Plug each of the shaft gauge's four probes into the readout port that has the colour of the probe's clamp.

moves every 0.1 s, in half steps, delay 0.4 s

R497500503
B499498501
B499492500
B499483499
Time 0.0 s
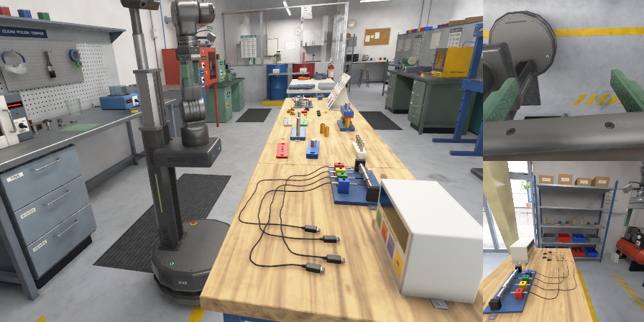C521 R450524510500600500487500401110e429455602

B499474499
B499467498
B500460497
B501453496
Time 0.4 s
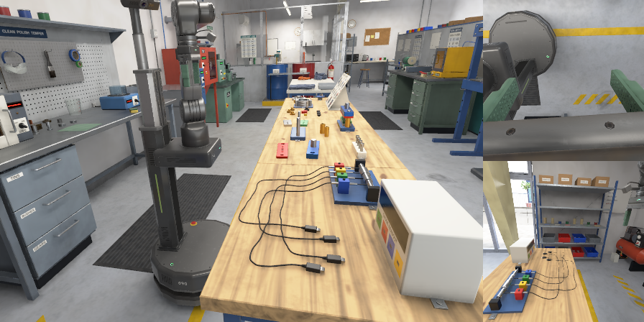C521 R450524509500600500487500401110e430455600

B501447496
B502442495
B502438494
B502435494
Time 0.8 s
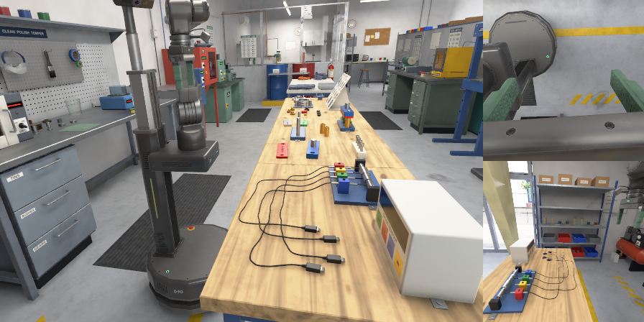C521 R446524493500600500486500401110e428455586

B502433494
B502431494
B502431495
B502431495
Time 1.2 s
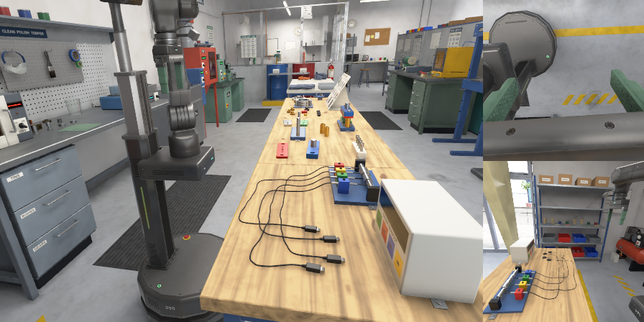C521 R442524466500600500484500401110e425455560

B501433494
B501436495
B501440495
B501445496
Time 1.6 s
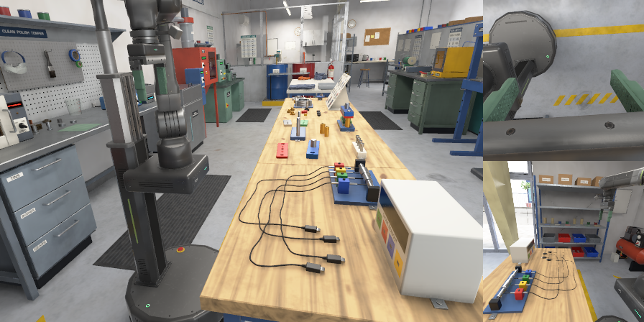C521 R436524435500600500483500401110e420455529

B500451496
B500457497
B501463497
B501470497
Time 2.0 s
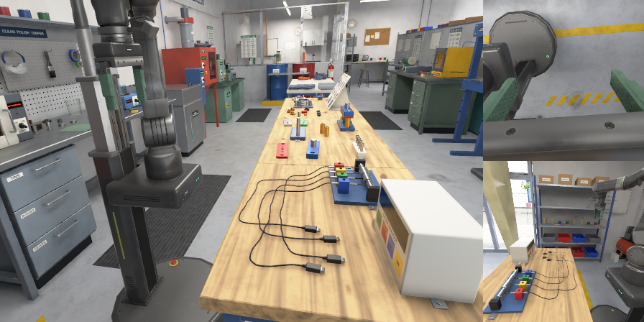C521 R430524407500600500481500402110e416455501

B500478498
B500487499
hold
hold
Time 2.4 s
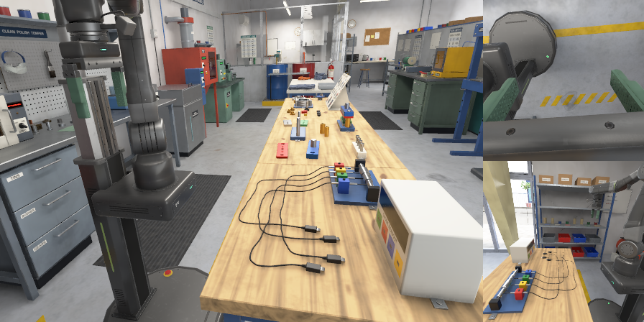C521 R426524389500600500480500402110e412455482

hold
hold
R500500498
hold
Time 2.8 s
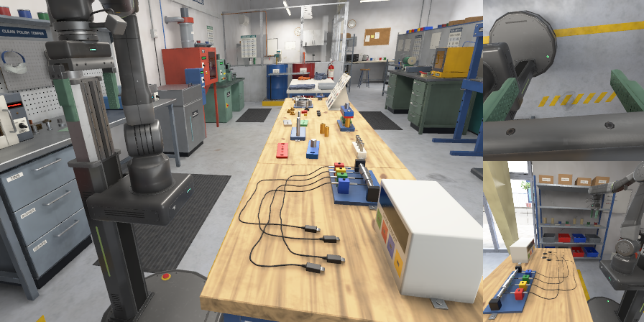C521 R425524384500600500480500402110e411455475

hold
R523512505499500498460
R549526509499498494460
R571536512498496489460
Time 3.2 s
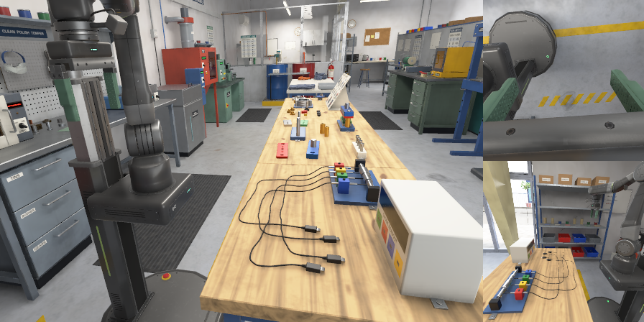C521 R425524384500600500480500402110e411455475

R585544516498498489500
R592546517499498487500
R595548516497496487460
R593548515497496487460
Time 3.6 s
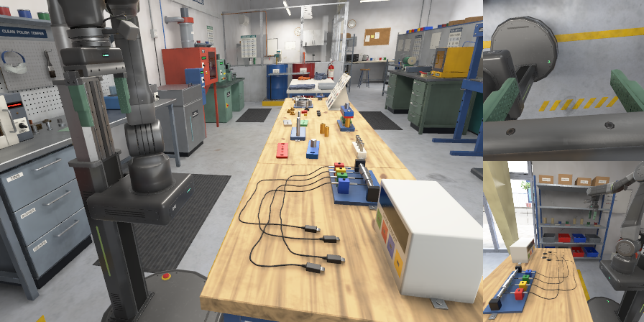C521 R432528385503600500481500402110e412455475

R592548517499496485500
R592548517499498485500
R593548515497498487500
R593548515497496487500
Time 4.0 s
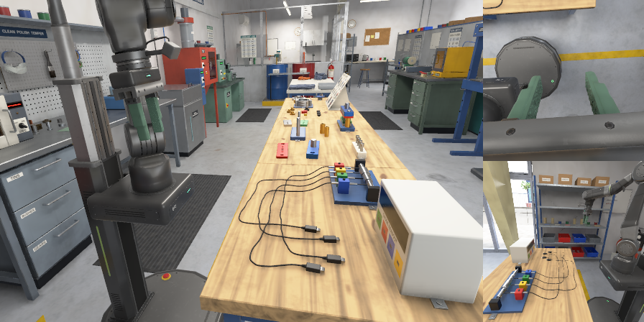C521 R452539388512599498483500401040e413455473

R593546515499496485500
R591546515499496485500
R591548515497498487500
R593548515497498487500
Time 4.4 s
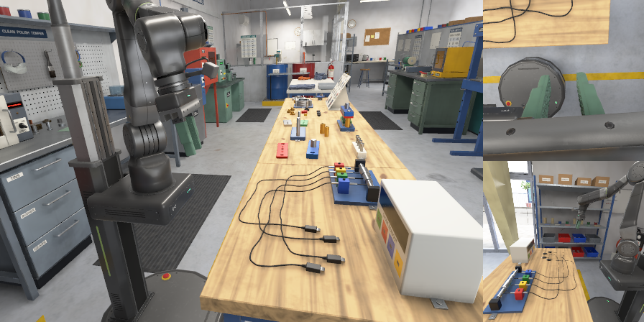C521 R472549391521598497486500401030e418456469

R592546517499496485500
R591548515499496485500
R589550513497496487500
R589552513497498487500
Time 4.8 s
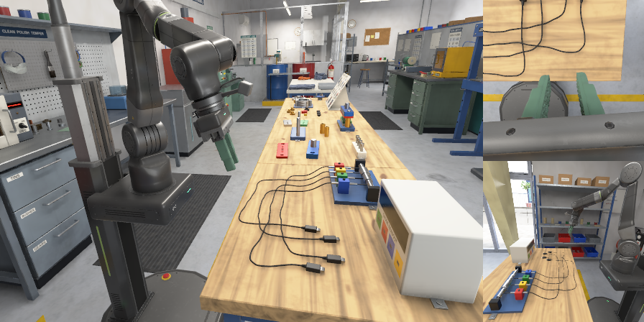C521 R493560395530595497488500401030e427458463

R587554514497498485500
R584556511499496487500
R580560508498498491500
R576566507
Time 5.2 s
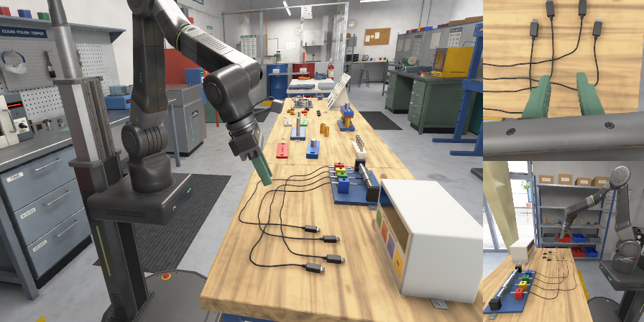C521 R513571398539592497491500400030e439461457

R566568507
R549560503500500498500
R531544501
R514522501
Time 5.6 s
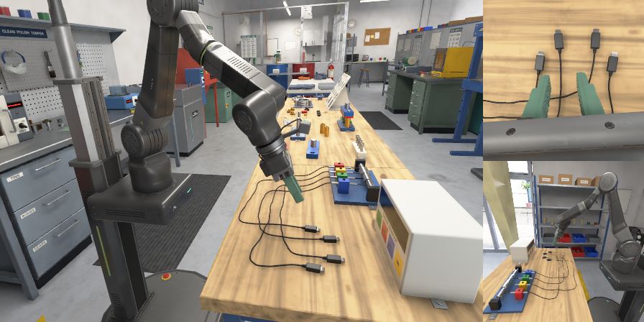C521 R532585400546589496492500400030e454468451

hold
hold
hold
hold
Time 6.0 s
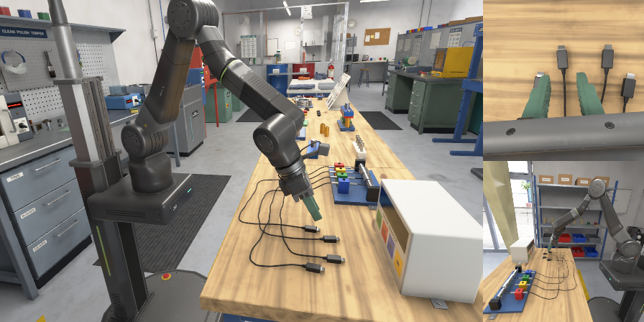C521 R541597400546589497492500400030e466477447

hold
R497498503
R497496503
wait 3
R508516500
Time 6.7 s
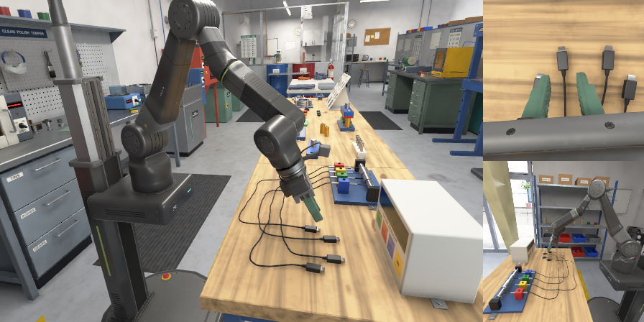C521 R542597401547588496492500400030e467477447

R520532501
R529544501500498500500
R531548501
R525548500
R518544500
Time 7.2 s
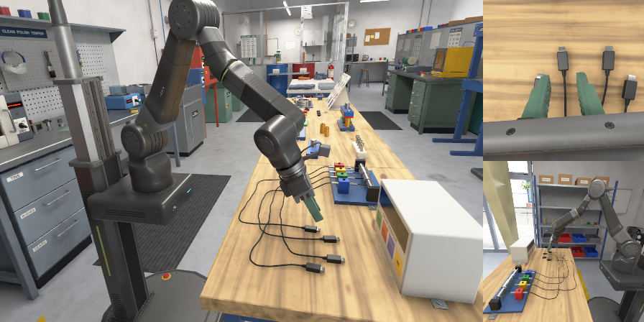C521 R542598400547588496492500400030e468478446

R512534501
R506522501
R501510502
hold
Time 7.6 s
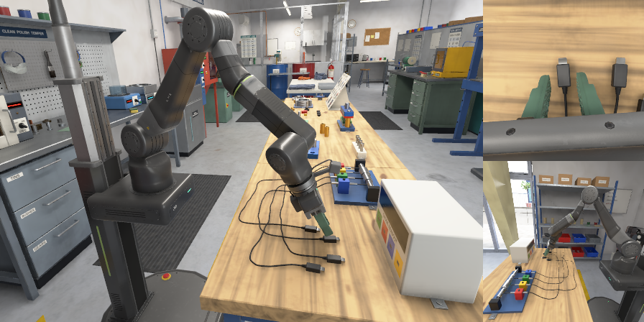C521 R549609400546589497493500400030e476486443

hold
R498498501498500500470
hold
hold
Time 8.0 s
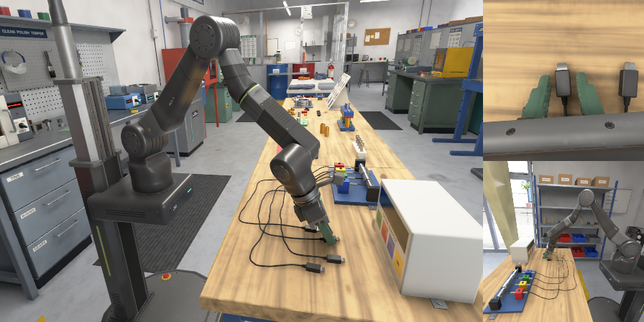C521 R551614400547588497493500400030e480490442

hold
hold
hold
hold
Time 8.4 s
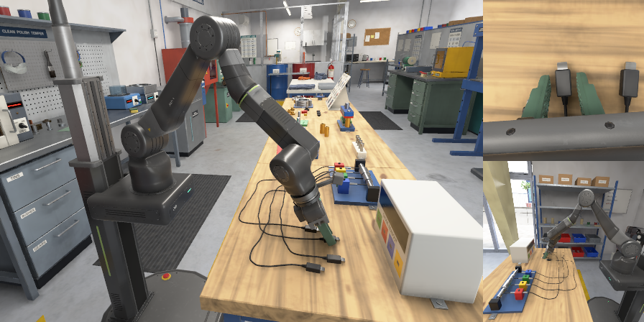C521 R551615400547588496493499400030e480489442

hold
R504476499
R515452495
R534446487500506500500
R554454478500512500500
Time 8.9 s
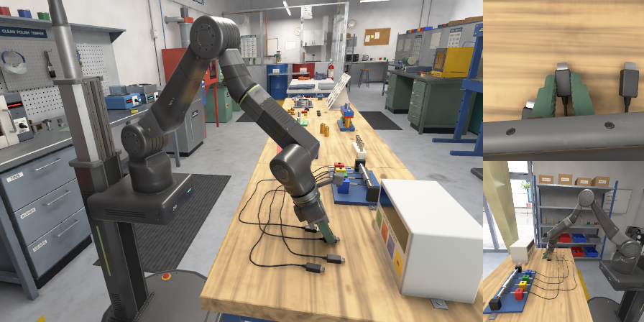C521 R551614400547588496493499400016e480489442

R570470465500512500500
R570486455500512500500
R547498441500510500500
R522500433500508498500
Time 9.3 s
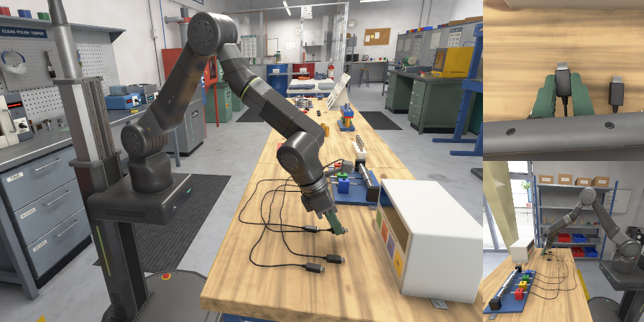C521 R556605398546588495490500401016e479487444

R505500444
R500500465498502500500
R497500485
R499498498
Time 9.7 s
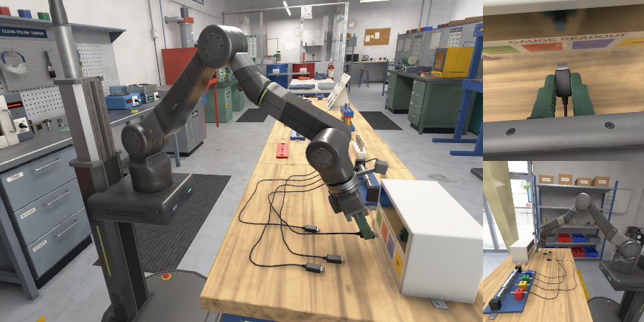C521 R569603386545589492482500402016e484495441

hold
hold
R503498503
R508498502
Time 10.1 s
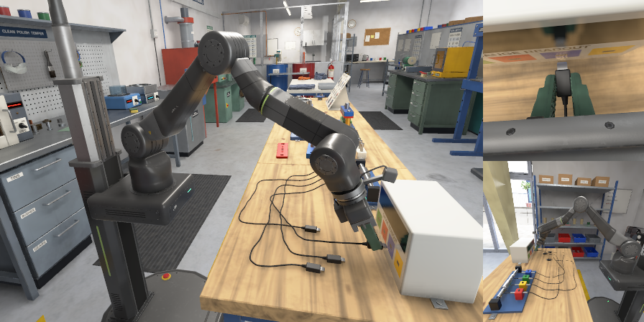C521 R569604379545589490480500402016e485498436

R510498500
R510498500
R512498501
R517498498
R521498497501500496500
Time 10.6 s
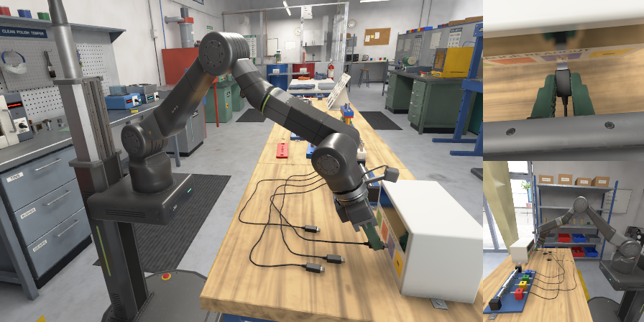C521 R571603379545589490480499402016e486499436

R525498498
hold
R517498498497500495500
R517498498
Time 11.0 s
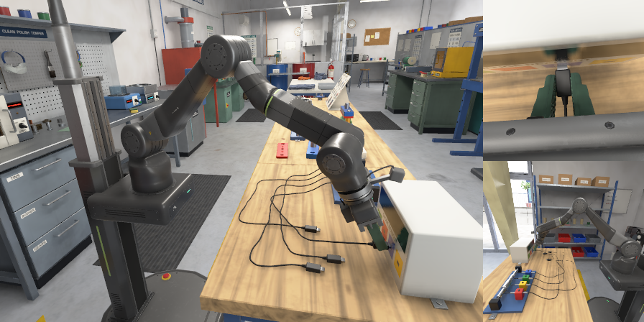C521 R573603379545589491480500402016e487501436

hold
R515498499
R506498501499500496500
R497498503499500498500
R495498503
R497498503500500500500
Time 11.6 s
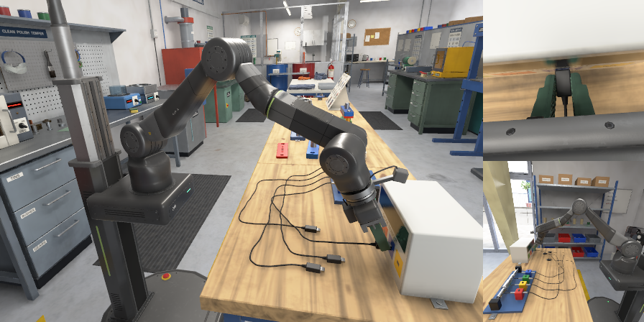C521 R574603378545589491480500402016e488502435

R497498503
hold
R497498503500498500513
hold
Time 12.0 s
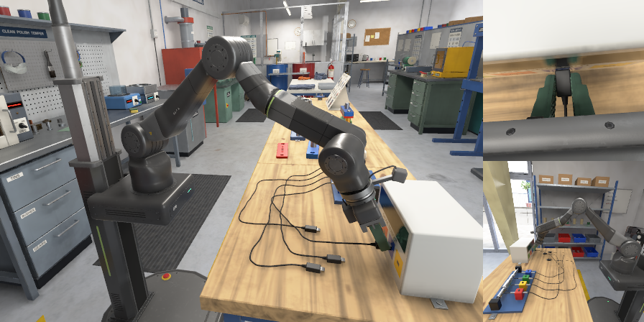C521 R574603378546588490480500402016e488501436

hold
hold
hold
hold
R489480504
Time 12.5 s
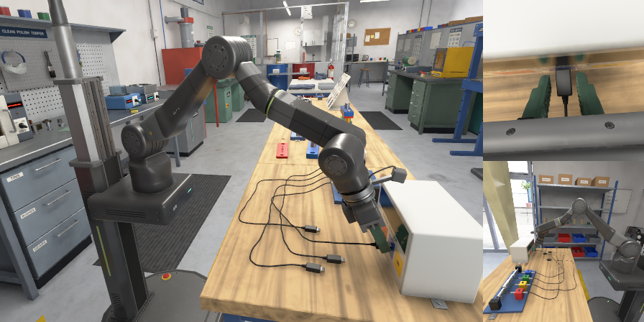C521 R574604379546589491480500402029e487501436

R476460507
R453452510500502500500
R436460512
R424480511
R418500510
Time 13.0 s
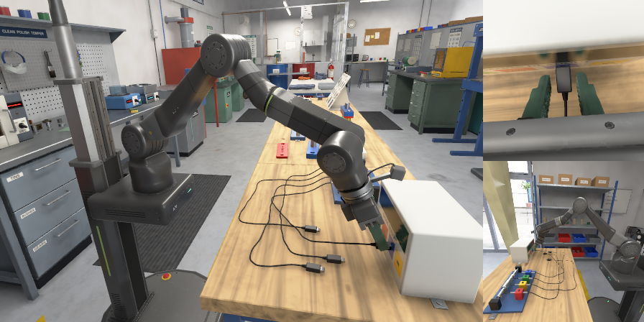C521 R572601379546589491480500402029e486500436

R418514508500502500500
R426522508500502498500
R452530505
R481532504
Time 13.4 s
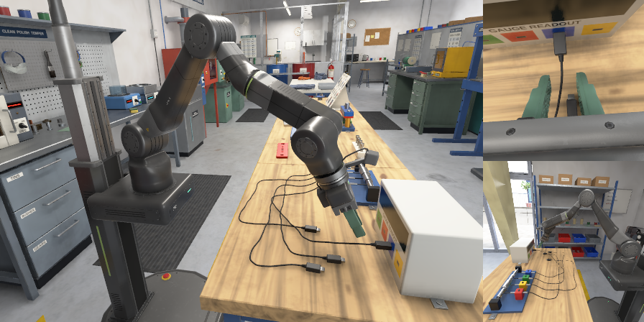C521 R557595381545589490480500402029e477489439

R495522503
R498506501
hold
hold
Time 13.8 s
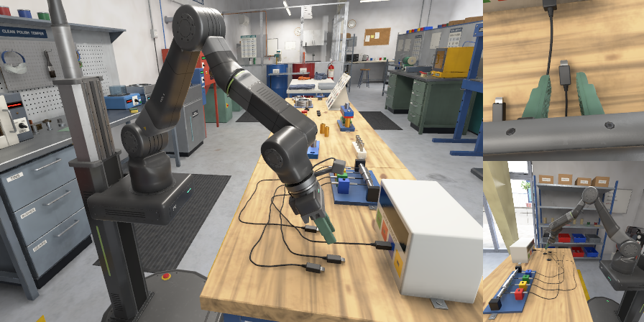C521 R545600382546588490479500402029e471484438

R504516501
R511534498
R513542499
R513542499
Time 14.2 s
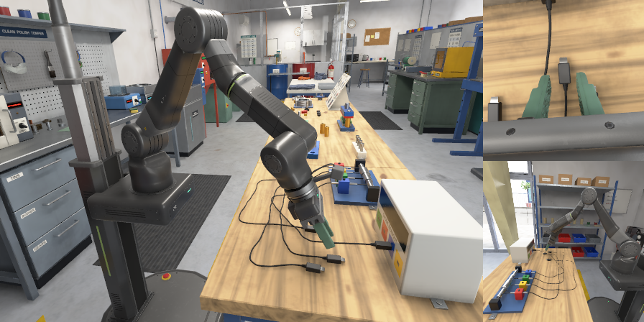C521 R544602382546588490479500402029e472485437

R508534500
R504520501
R500508502
hold
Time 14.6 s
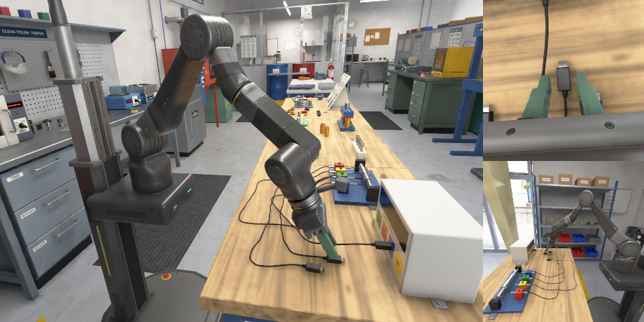C521 R547610381546588490479500402029e476489435

R500498502
R500498502500500502470
hold
hold
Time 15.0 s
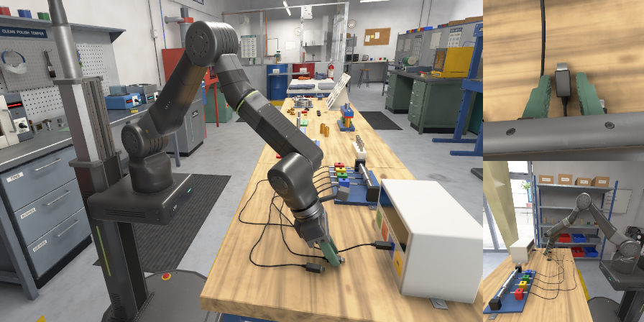C521 R548614381546588490479500402029e479493433

hold
hold
hold
hold
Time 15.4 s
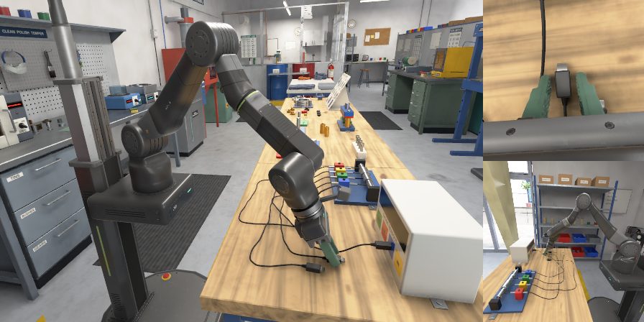C521 R548614381545589490479500402029e479493433

hold
R501476504
R506450508
R522434513
R538434521
R558454532499498498500
R571478539
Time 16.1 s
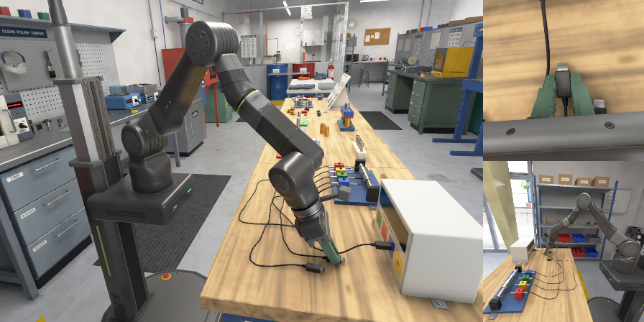C521 R548613381545589490479500402016e478492434

R571500539500498500500
R564512533
R548516523
R527514515
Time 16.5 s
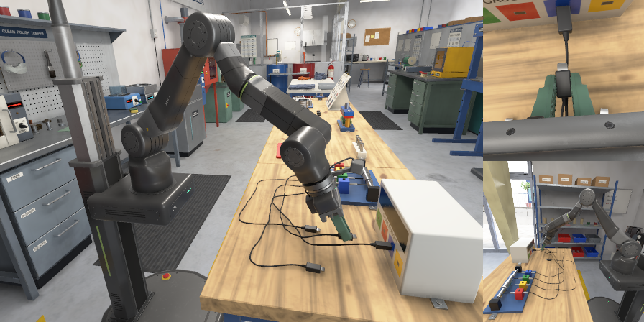C521 R557600385546588490479500402016e477488440

R510508509
hold
hold
hold
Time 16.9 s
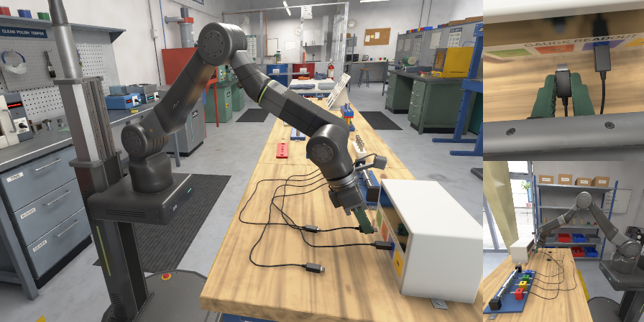C521 R571602392546589491480500402016e485494444

R502496499
R509496498500500502500
R510496500
R510498500
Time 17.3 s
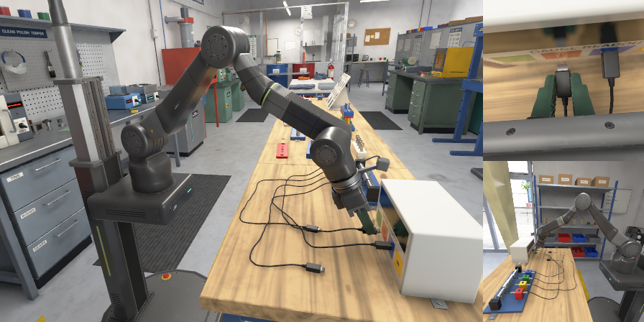C521 R572603393546588491480500402016e486495444

R513498499
R517498498500500498500
R519496498499500496500
R523496497497500493500
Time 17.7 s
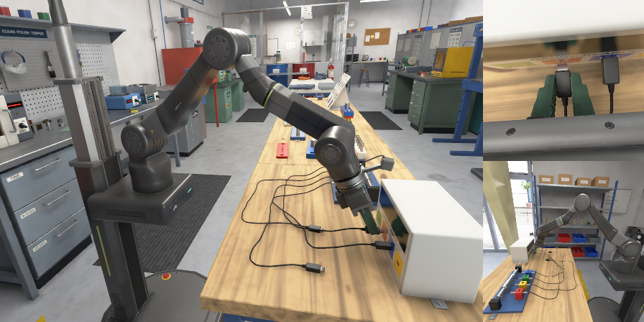C521 R574603393545589491480500402016e487496444

R519496498
R515496497499500496500
R504496499
R496496501500500498500
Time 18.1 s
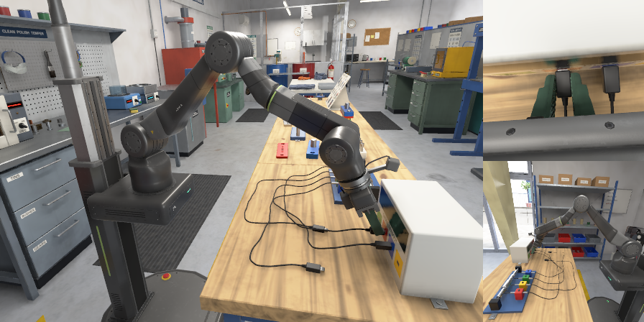C521 R577603392545589491480500402017e489498443

R493496503500500500500
hold
hold
R495496503500500500513
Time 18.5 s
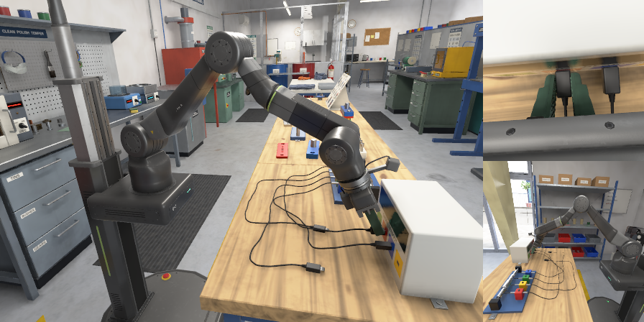C521 R577603392545589491480500402016e489498443

hold
hold
hold
hold
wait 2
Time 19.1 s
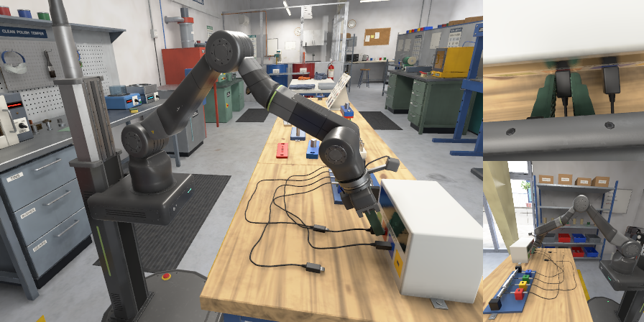C521 R577603392545589491480500402016e489498443

hold
hold
R484474507
R466452513
R442452528500506500500
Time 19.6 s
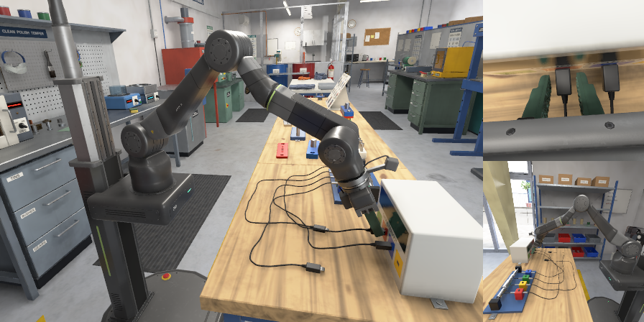C521 R576603392545589491480500402029e488498443

R426468542500512500500
R419486555498516500500
R416502561498518500500
R416512561500520500500
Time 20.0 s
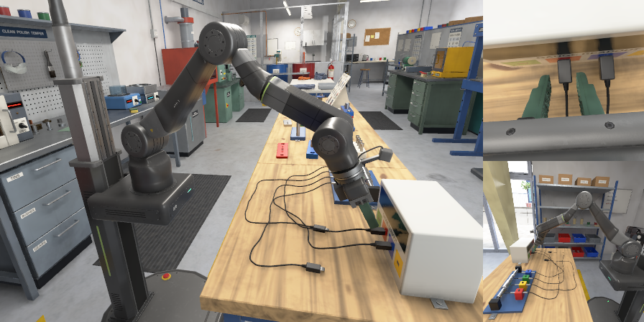C521 R571597394545589490479500402029e485493445

R423518556500518500500
R448530539500510500500
R475540521502504500500
R490528508502502500500
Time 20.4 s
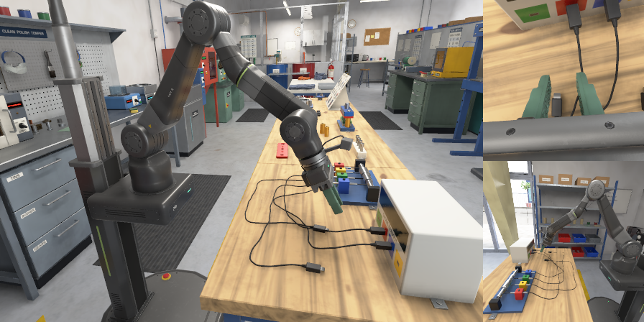C521 R554595406544588484467500406029e474480453

R497508503
hold
hold
R502516499500500500496
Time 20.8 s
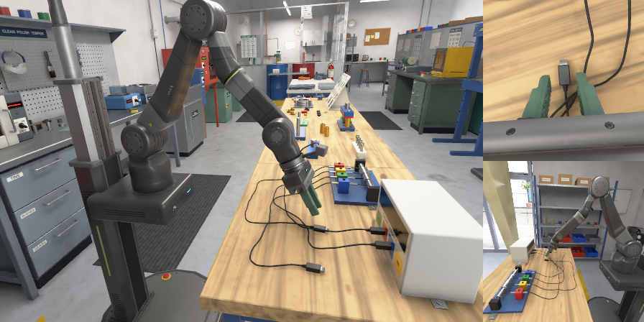C521 R544602413543588482460500408029e472477457

R507536496
R512544494
R509542496498500500500
R505532497
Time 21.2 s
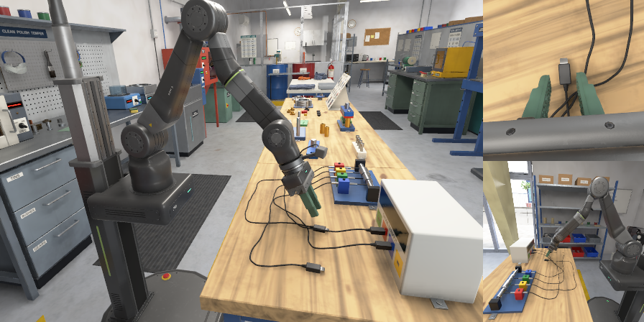C521 R544603413543588482460500408029e472478457

R502520499
R502508499
R500502500
hold
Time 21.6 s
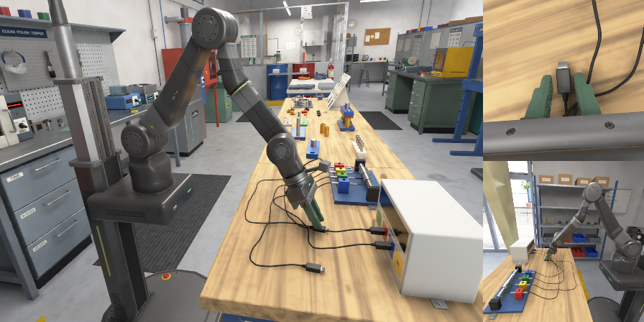C521 R547612412543588481460500408025e479484455

R498498501500500500474
hold
hold
hold
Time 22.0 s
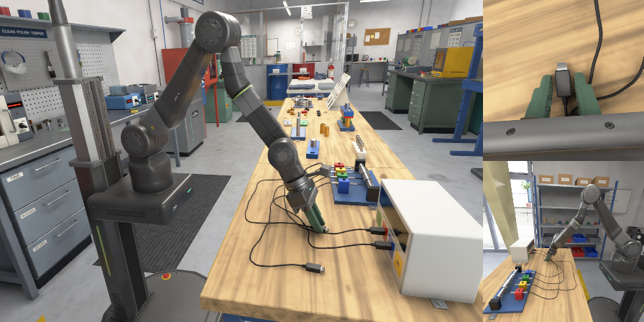C521 R547614412543588481460500408025e481486454

hold
hold
hold
hold
R501474494
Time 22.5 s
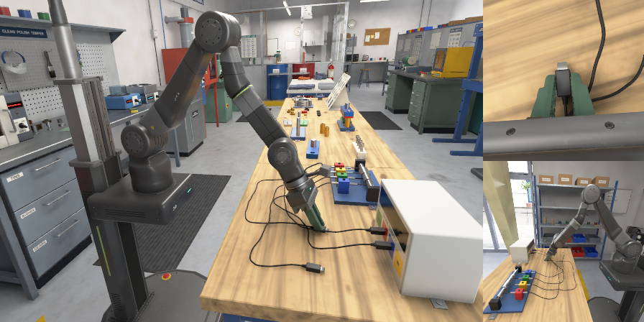C521 R547614412543588481460500408016e481486454

R506450485
R511436470500496500500
R517438453500492500500
R525456436500490500500
R530478423500488500500
R534492416500486500500
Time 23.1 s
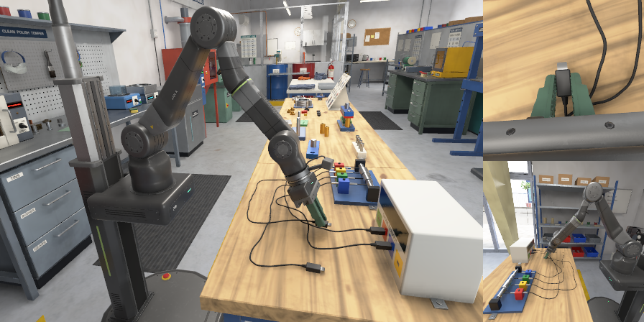C521 R548607409543588481461500408016e478483455

R532494415500486498500
R532496417500488498500
R531498419498488500500
R532506423498490500500
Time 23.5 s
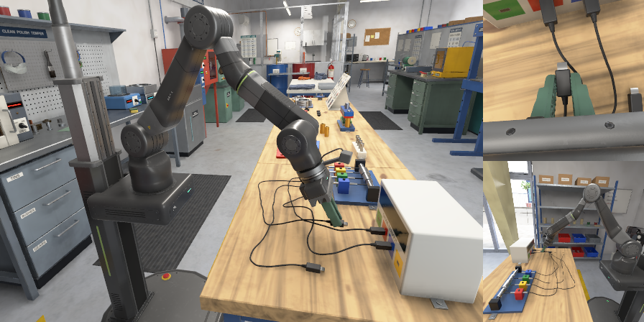C521 R554600394544588485469500405016e476483448

R530514431
R522516450500498500500
R515514473
R507506489
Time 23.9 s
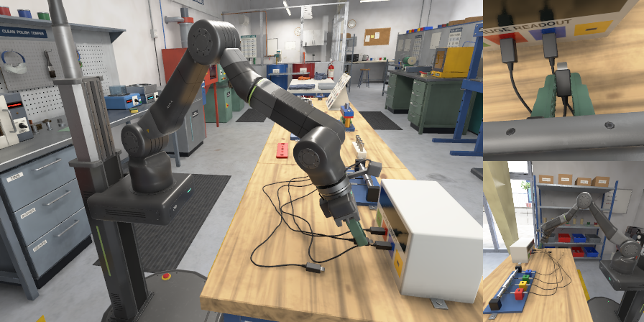C521 R562600376546588490478500402016e480492436

R500500498
hold
hold
R504498501
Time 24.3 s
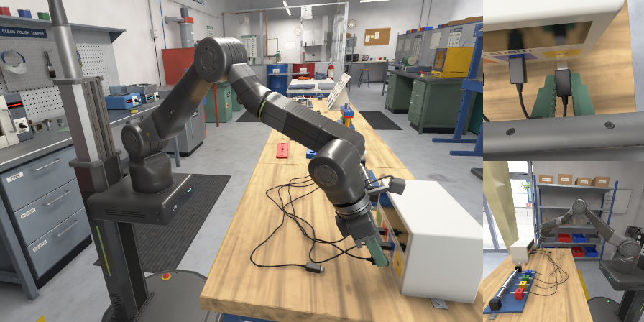C521 R567603366546588491480500402016e484502429

R508498502
R510498502500500502500
R510496500
R515496499
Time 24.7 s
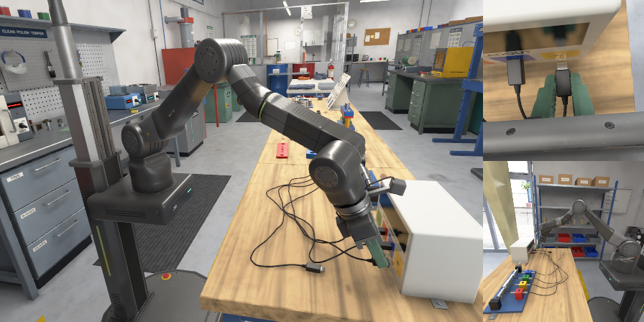C521 R567603365546588490480500402016e484503428

R517498498499500498500
R521498497499500496500
R526498496499500494500
R526498496497500493500
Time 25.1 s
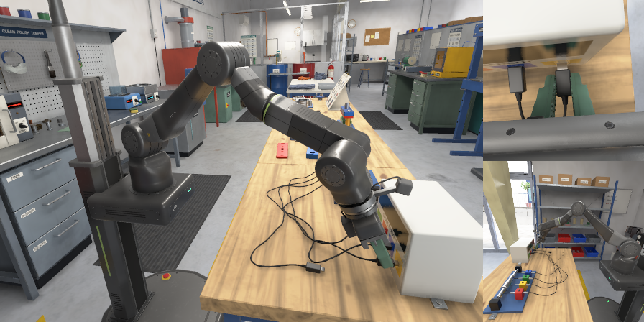C521 R569603365545589490480500402016e485504428

R515498497
R506498499497500497500
R496498501498500500500
R493498503
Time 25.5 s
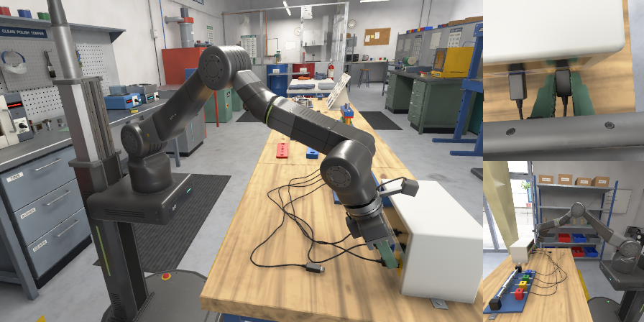C521 R571603365545589491480501402017e487507428

hold
hold
R495498503500500500513
hold
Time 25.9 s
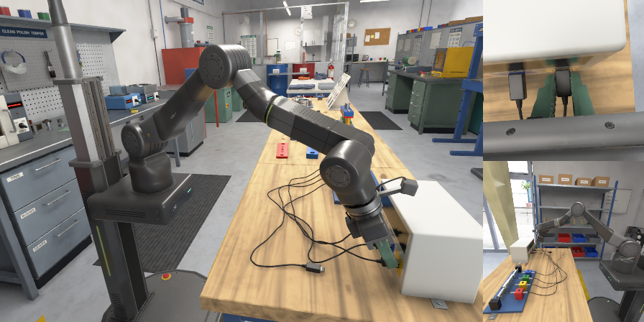C521 R571603365545589490480500402016e486506428

hold
hold
hold
hold
hold
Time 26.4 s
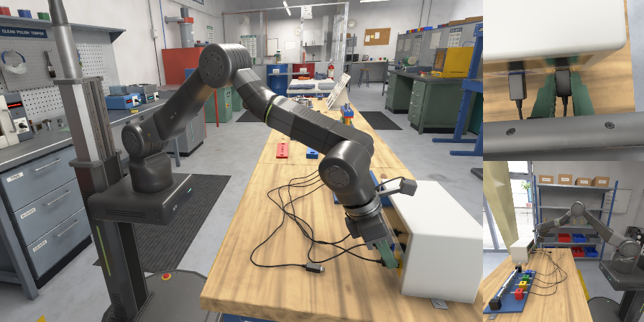C521 R571603365546588490480500402020e486505428

hold
R488478506
R475458509
R454450514500502500500
R434460518500504500500
R421478521500506500500
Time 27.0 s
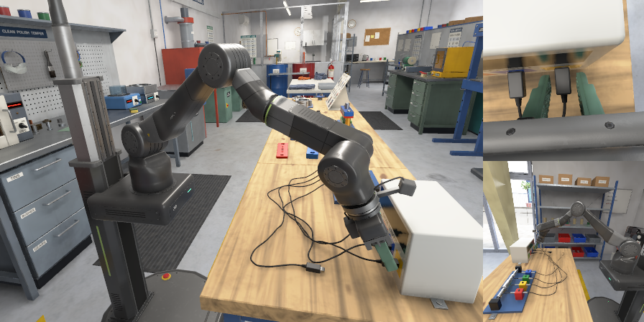C521 R570603365546588490480500402029e486505428

R414496525500508500500
R414504525500510500500
R414506525500510500500
R416512526500508500500
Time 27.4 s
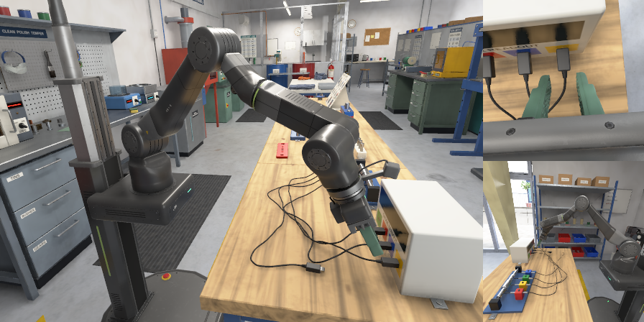C521 R561595367546588490479500402029e479495431

R425520524500508500500
R452530513
R478534505
R493522503
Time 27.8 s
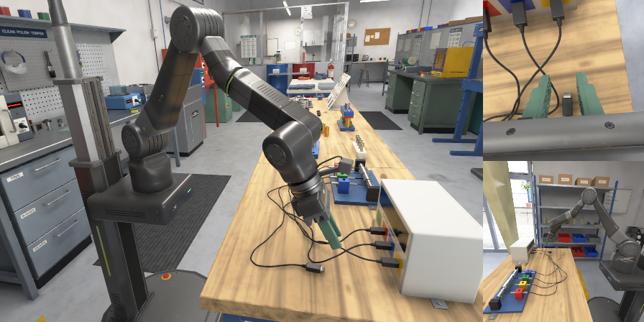C521 R542595372545588486472500404029e469484435

R497506503
hold
hold
R506520499500500500494
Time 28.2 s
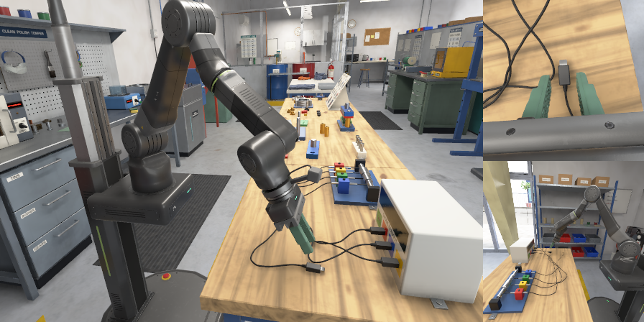C521 R531601375545588485468500405029e466482435

R514540495
R514542495
R508532500
R504524501
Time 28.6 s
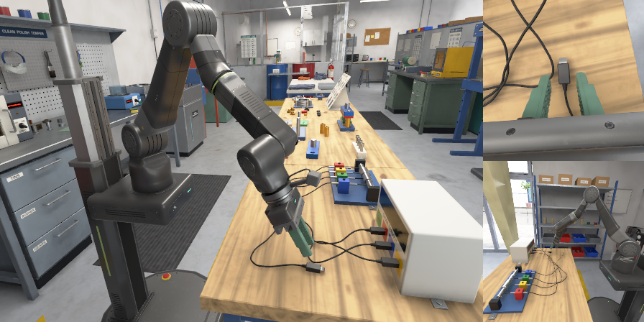C521 R531602375545588485468500405029e466482435

R502518500
R500510500
hold
hold
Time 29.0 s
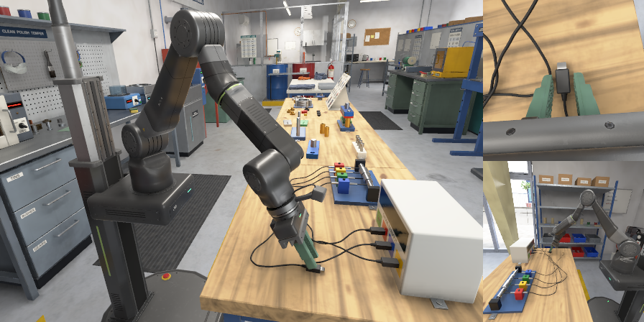C521 R534611374545588485468500405023e471488431

R499498504500500500476
hold
hold
R498498501
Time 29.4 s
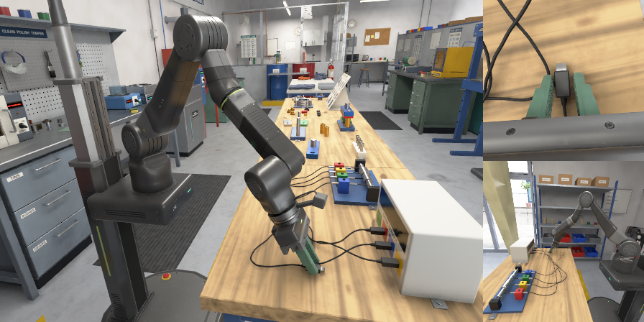C521 R534614374545588485468500405023e472490430

hold
hold
hold
hold
R505474505
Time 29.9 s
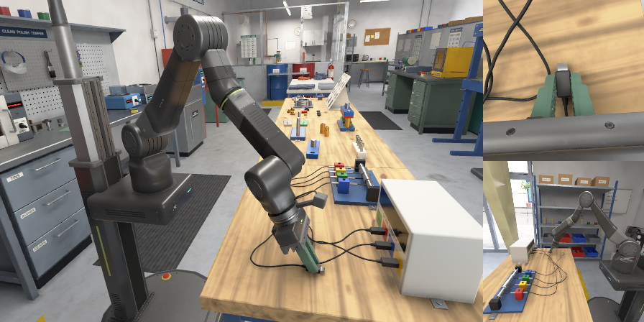C521 R534614374545588485468500405016e472490430

R513448513
R527434527500498500500
R541436536500494500500
R557456548500492500500
R567480557500494500500
R572494562500494500500
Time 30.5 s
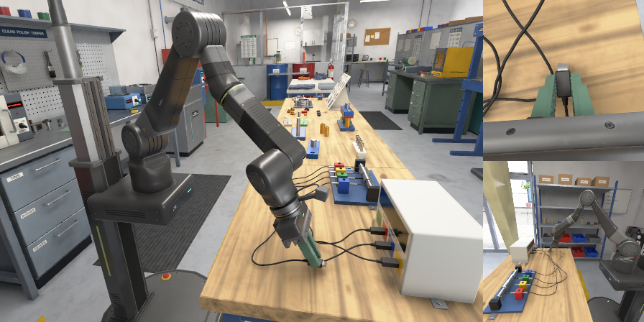C521 R536609375545588485468500405016e471487433

R572496562500492500500
R572494562500492498500
R570496561500492498500
R567506557500494500500
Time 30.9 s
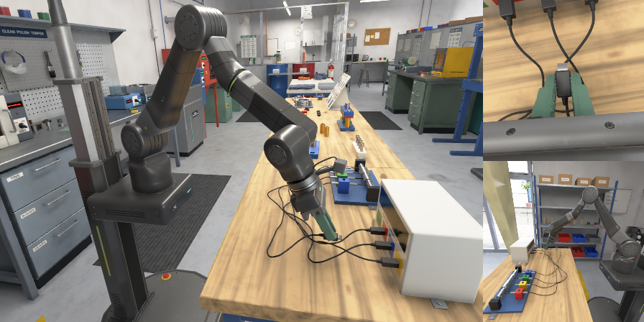C521 R548599385545588487473500404016e473484441

R560516551500496500500
R545518537
R528514523
R510508511
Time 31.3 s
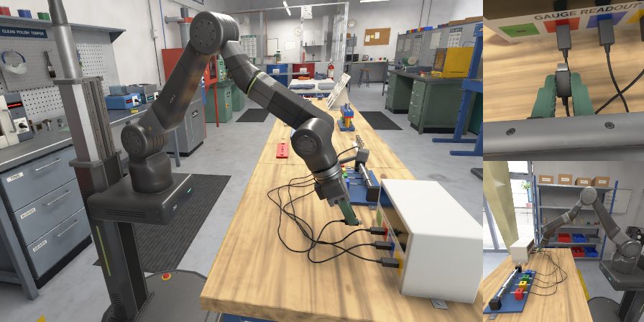C521 R564599398546588490478500402016e480487447

R501502504
hold
hold
R502496500
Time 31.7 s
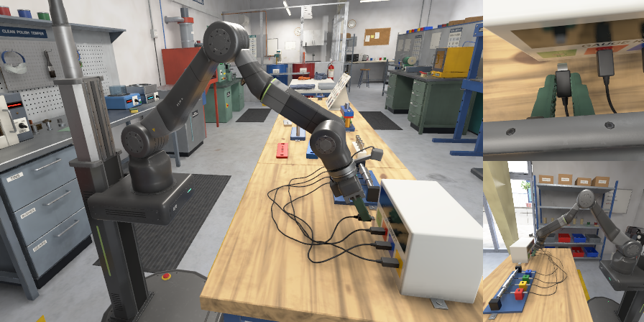C521 R575603406546589491480500402016e487492451

R508496500
R511496498
R511498498
R513498499
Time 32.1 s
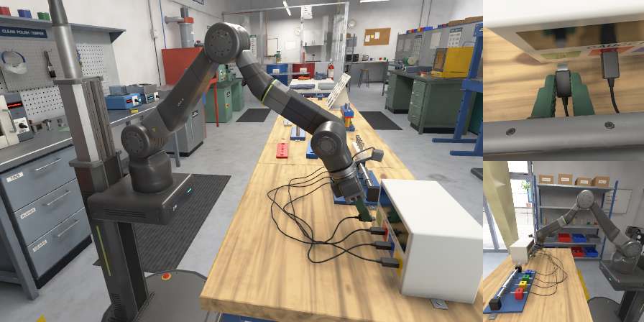C521 R575603407546588491480500402016e487493451

R517496498499500498500
R521498497
R526498496497500493500
R524498495
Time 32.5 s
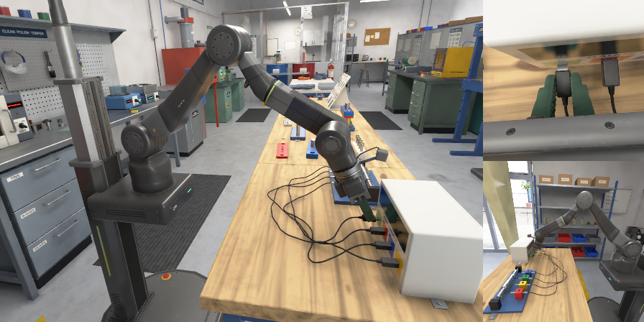C521 R578603406545589491480500402016e488494451

hold
R506498499499500498500
R496498501
R493498503
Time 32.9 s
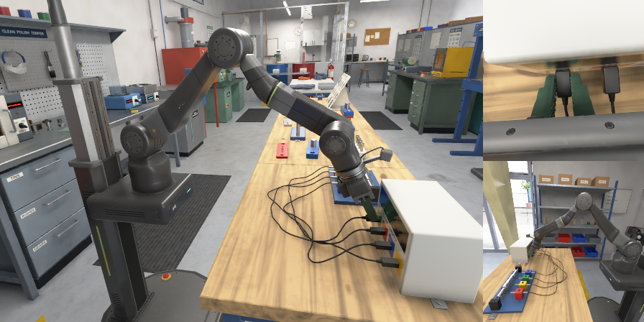C521 R580603406545589491480500402016e490496451

R495496503500500500500
R495496503
hold
R495496503500500500513
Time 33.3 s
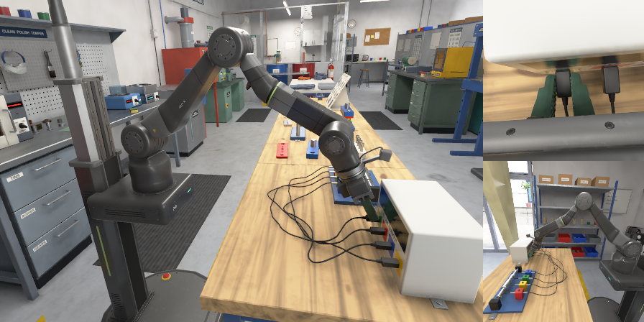C521 R580603406546588490480500402016e489495451

hold
hold
hold
hold
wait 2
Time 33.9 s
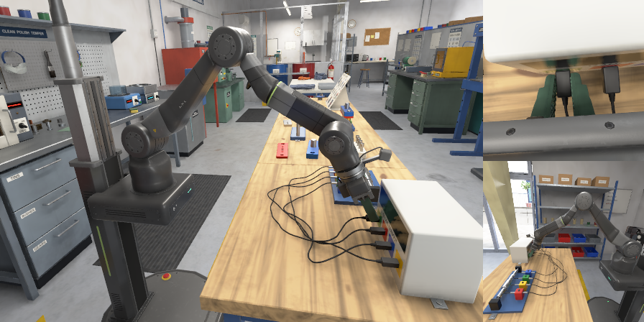C521 R580603406546588490480500402016e489495451

hold
hold
R487478503
R476456505
R466434506
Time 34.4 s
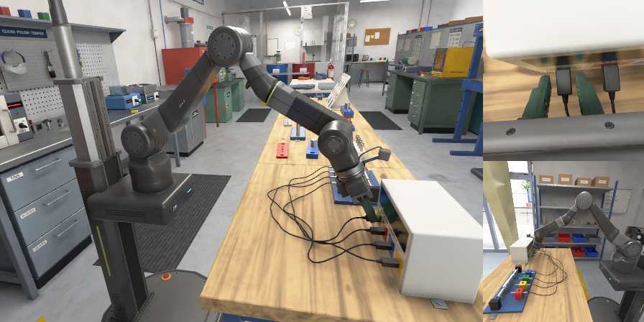C521 R579603406546588490480500402029e489495451

R459422509500500500540
R457416510500500500540
R459422509500500500540
R468438507500500500540
R476454507500500502540
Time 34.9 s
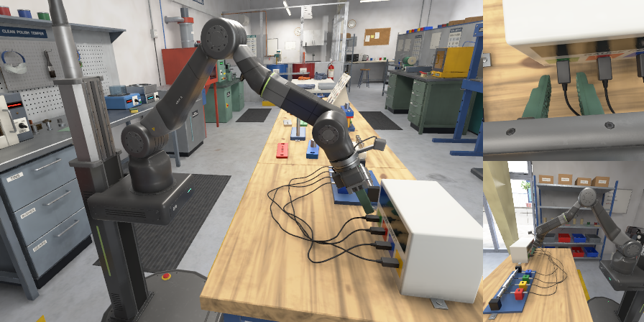C521 R575594407546588490480500402029e483488453

R487476503500500502540
hold
hold
R500498502
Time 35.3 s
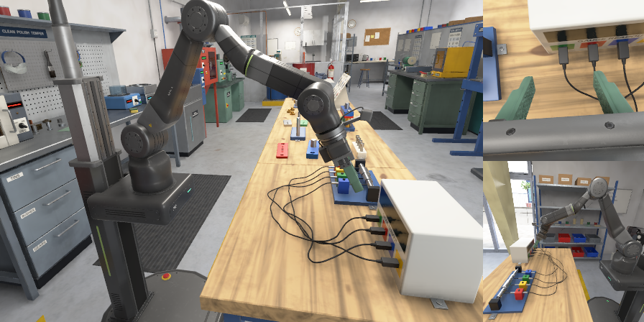C521 R566578409546588490480500402069e472477456

hold
hold
hold
hold
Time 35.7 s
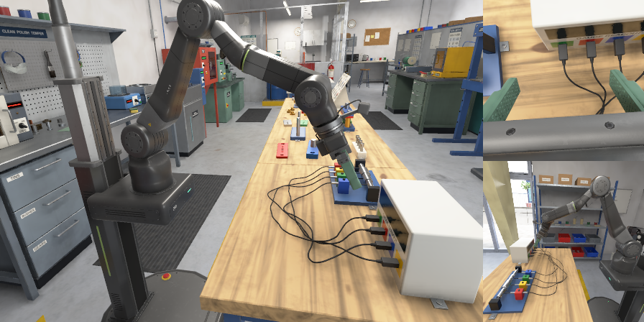C521 R565575409545589490480499402109e470476457

hold
hold
hold
hold
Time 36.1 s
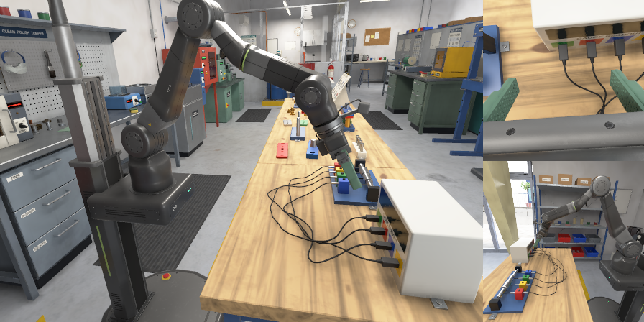C521 R565575409545589490480499402109e470476457

hold
hold
hold
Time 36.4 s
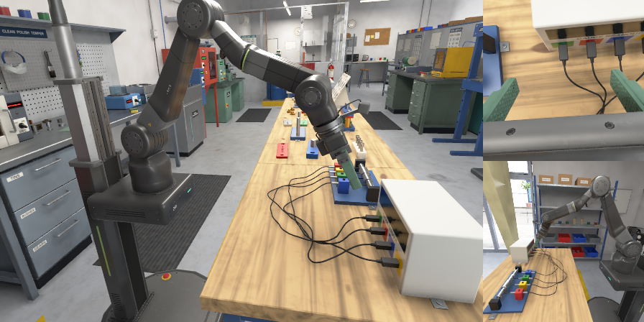C521 R565575409545589490480499402109e470476457

hold
hold
hold
R498498501
done
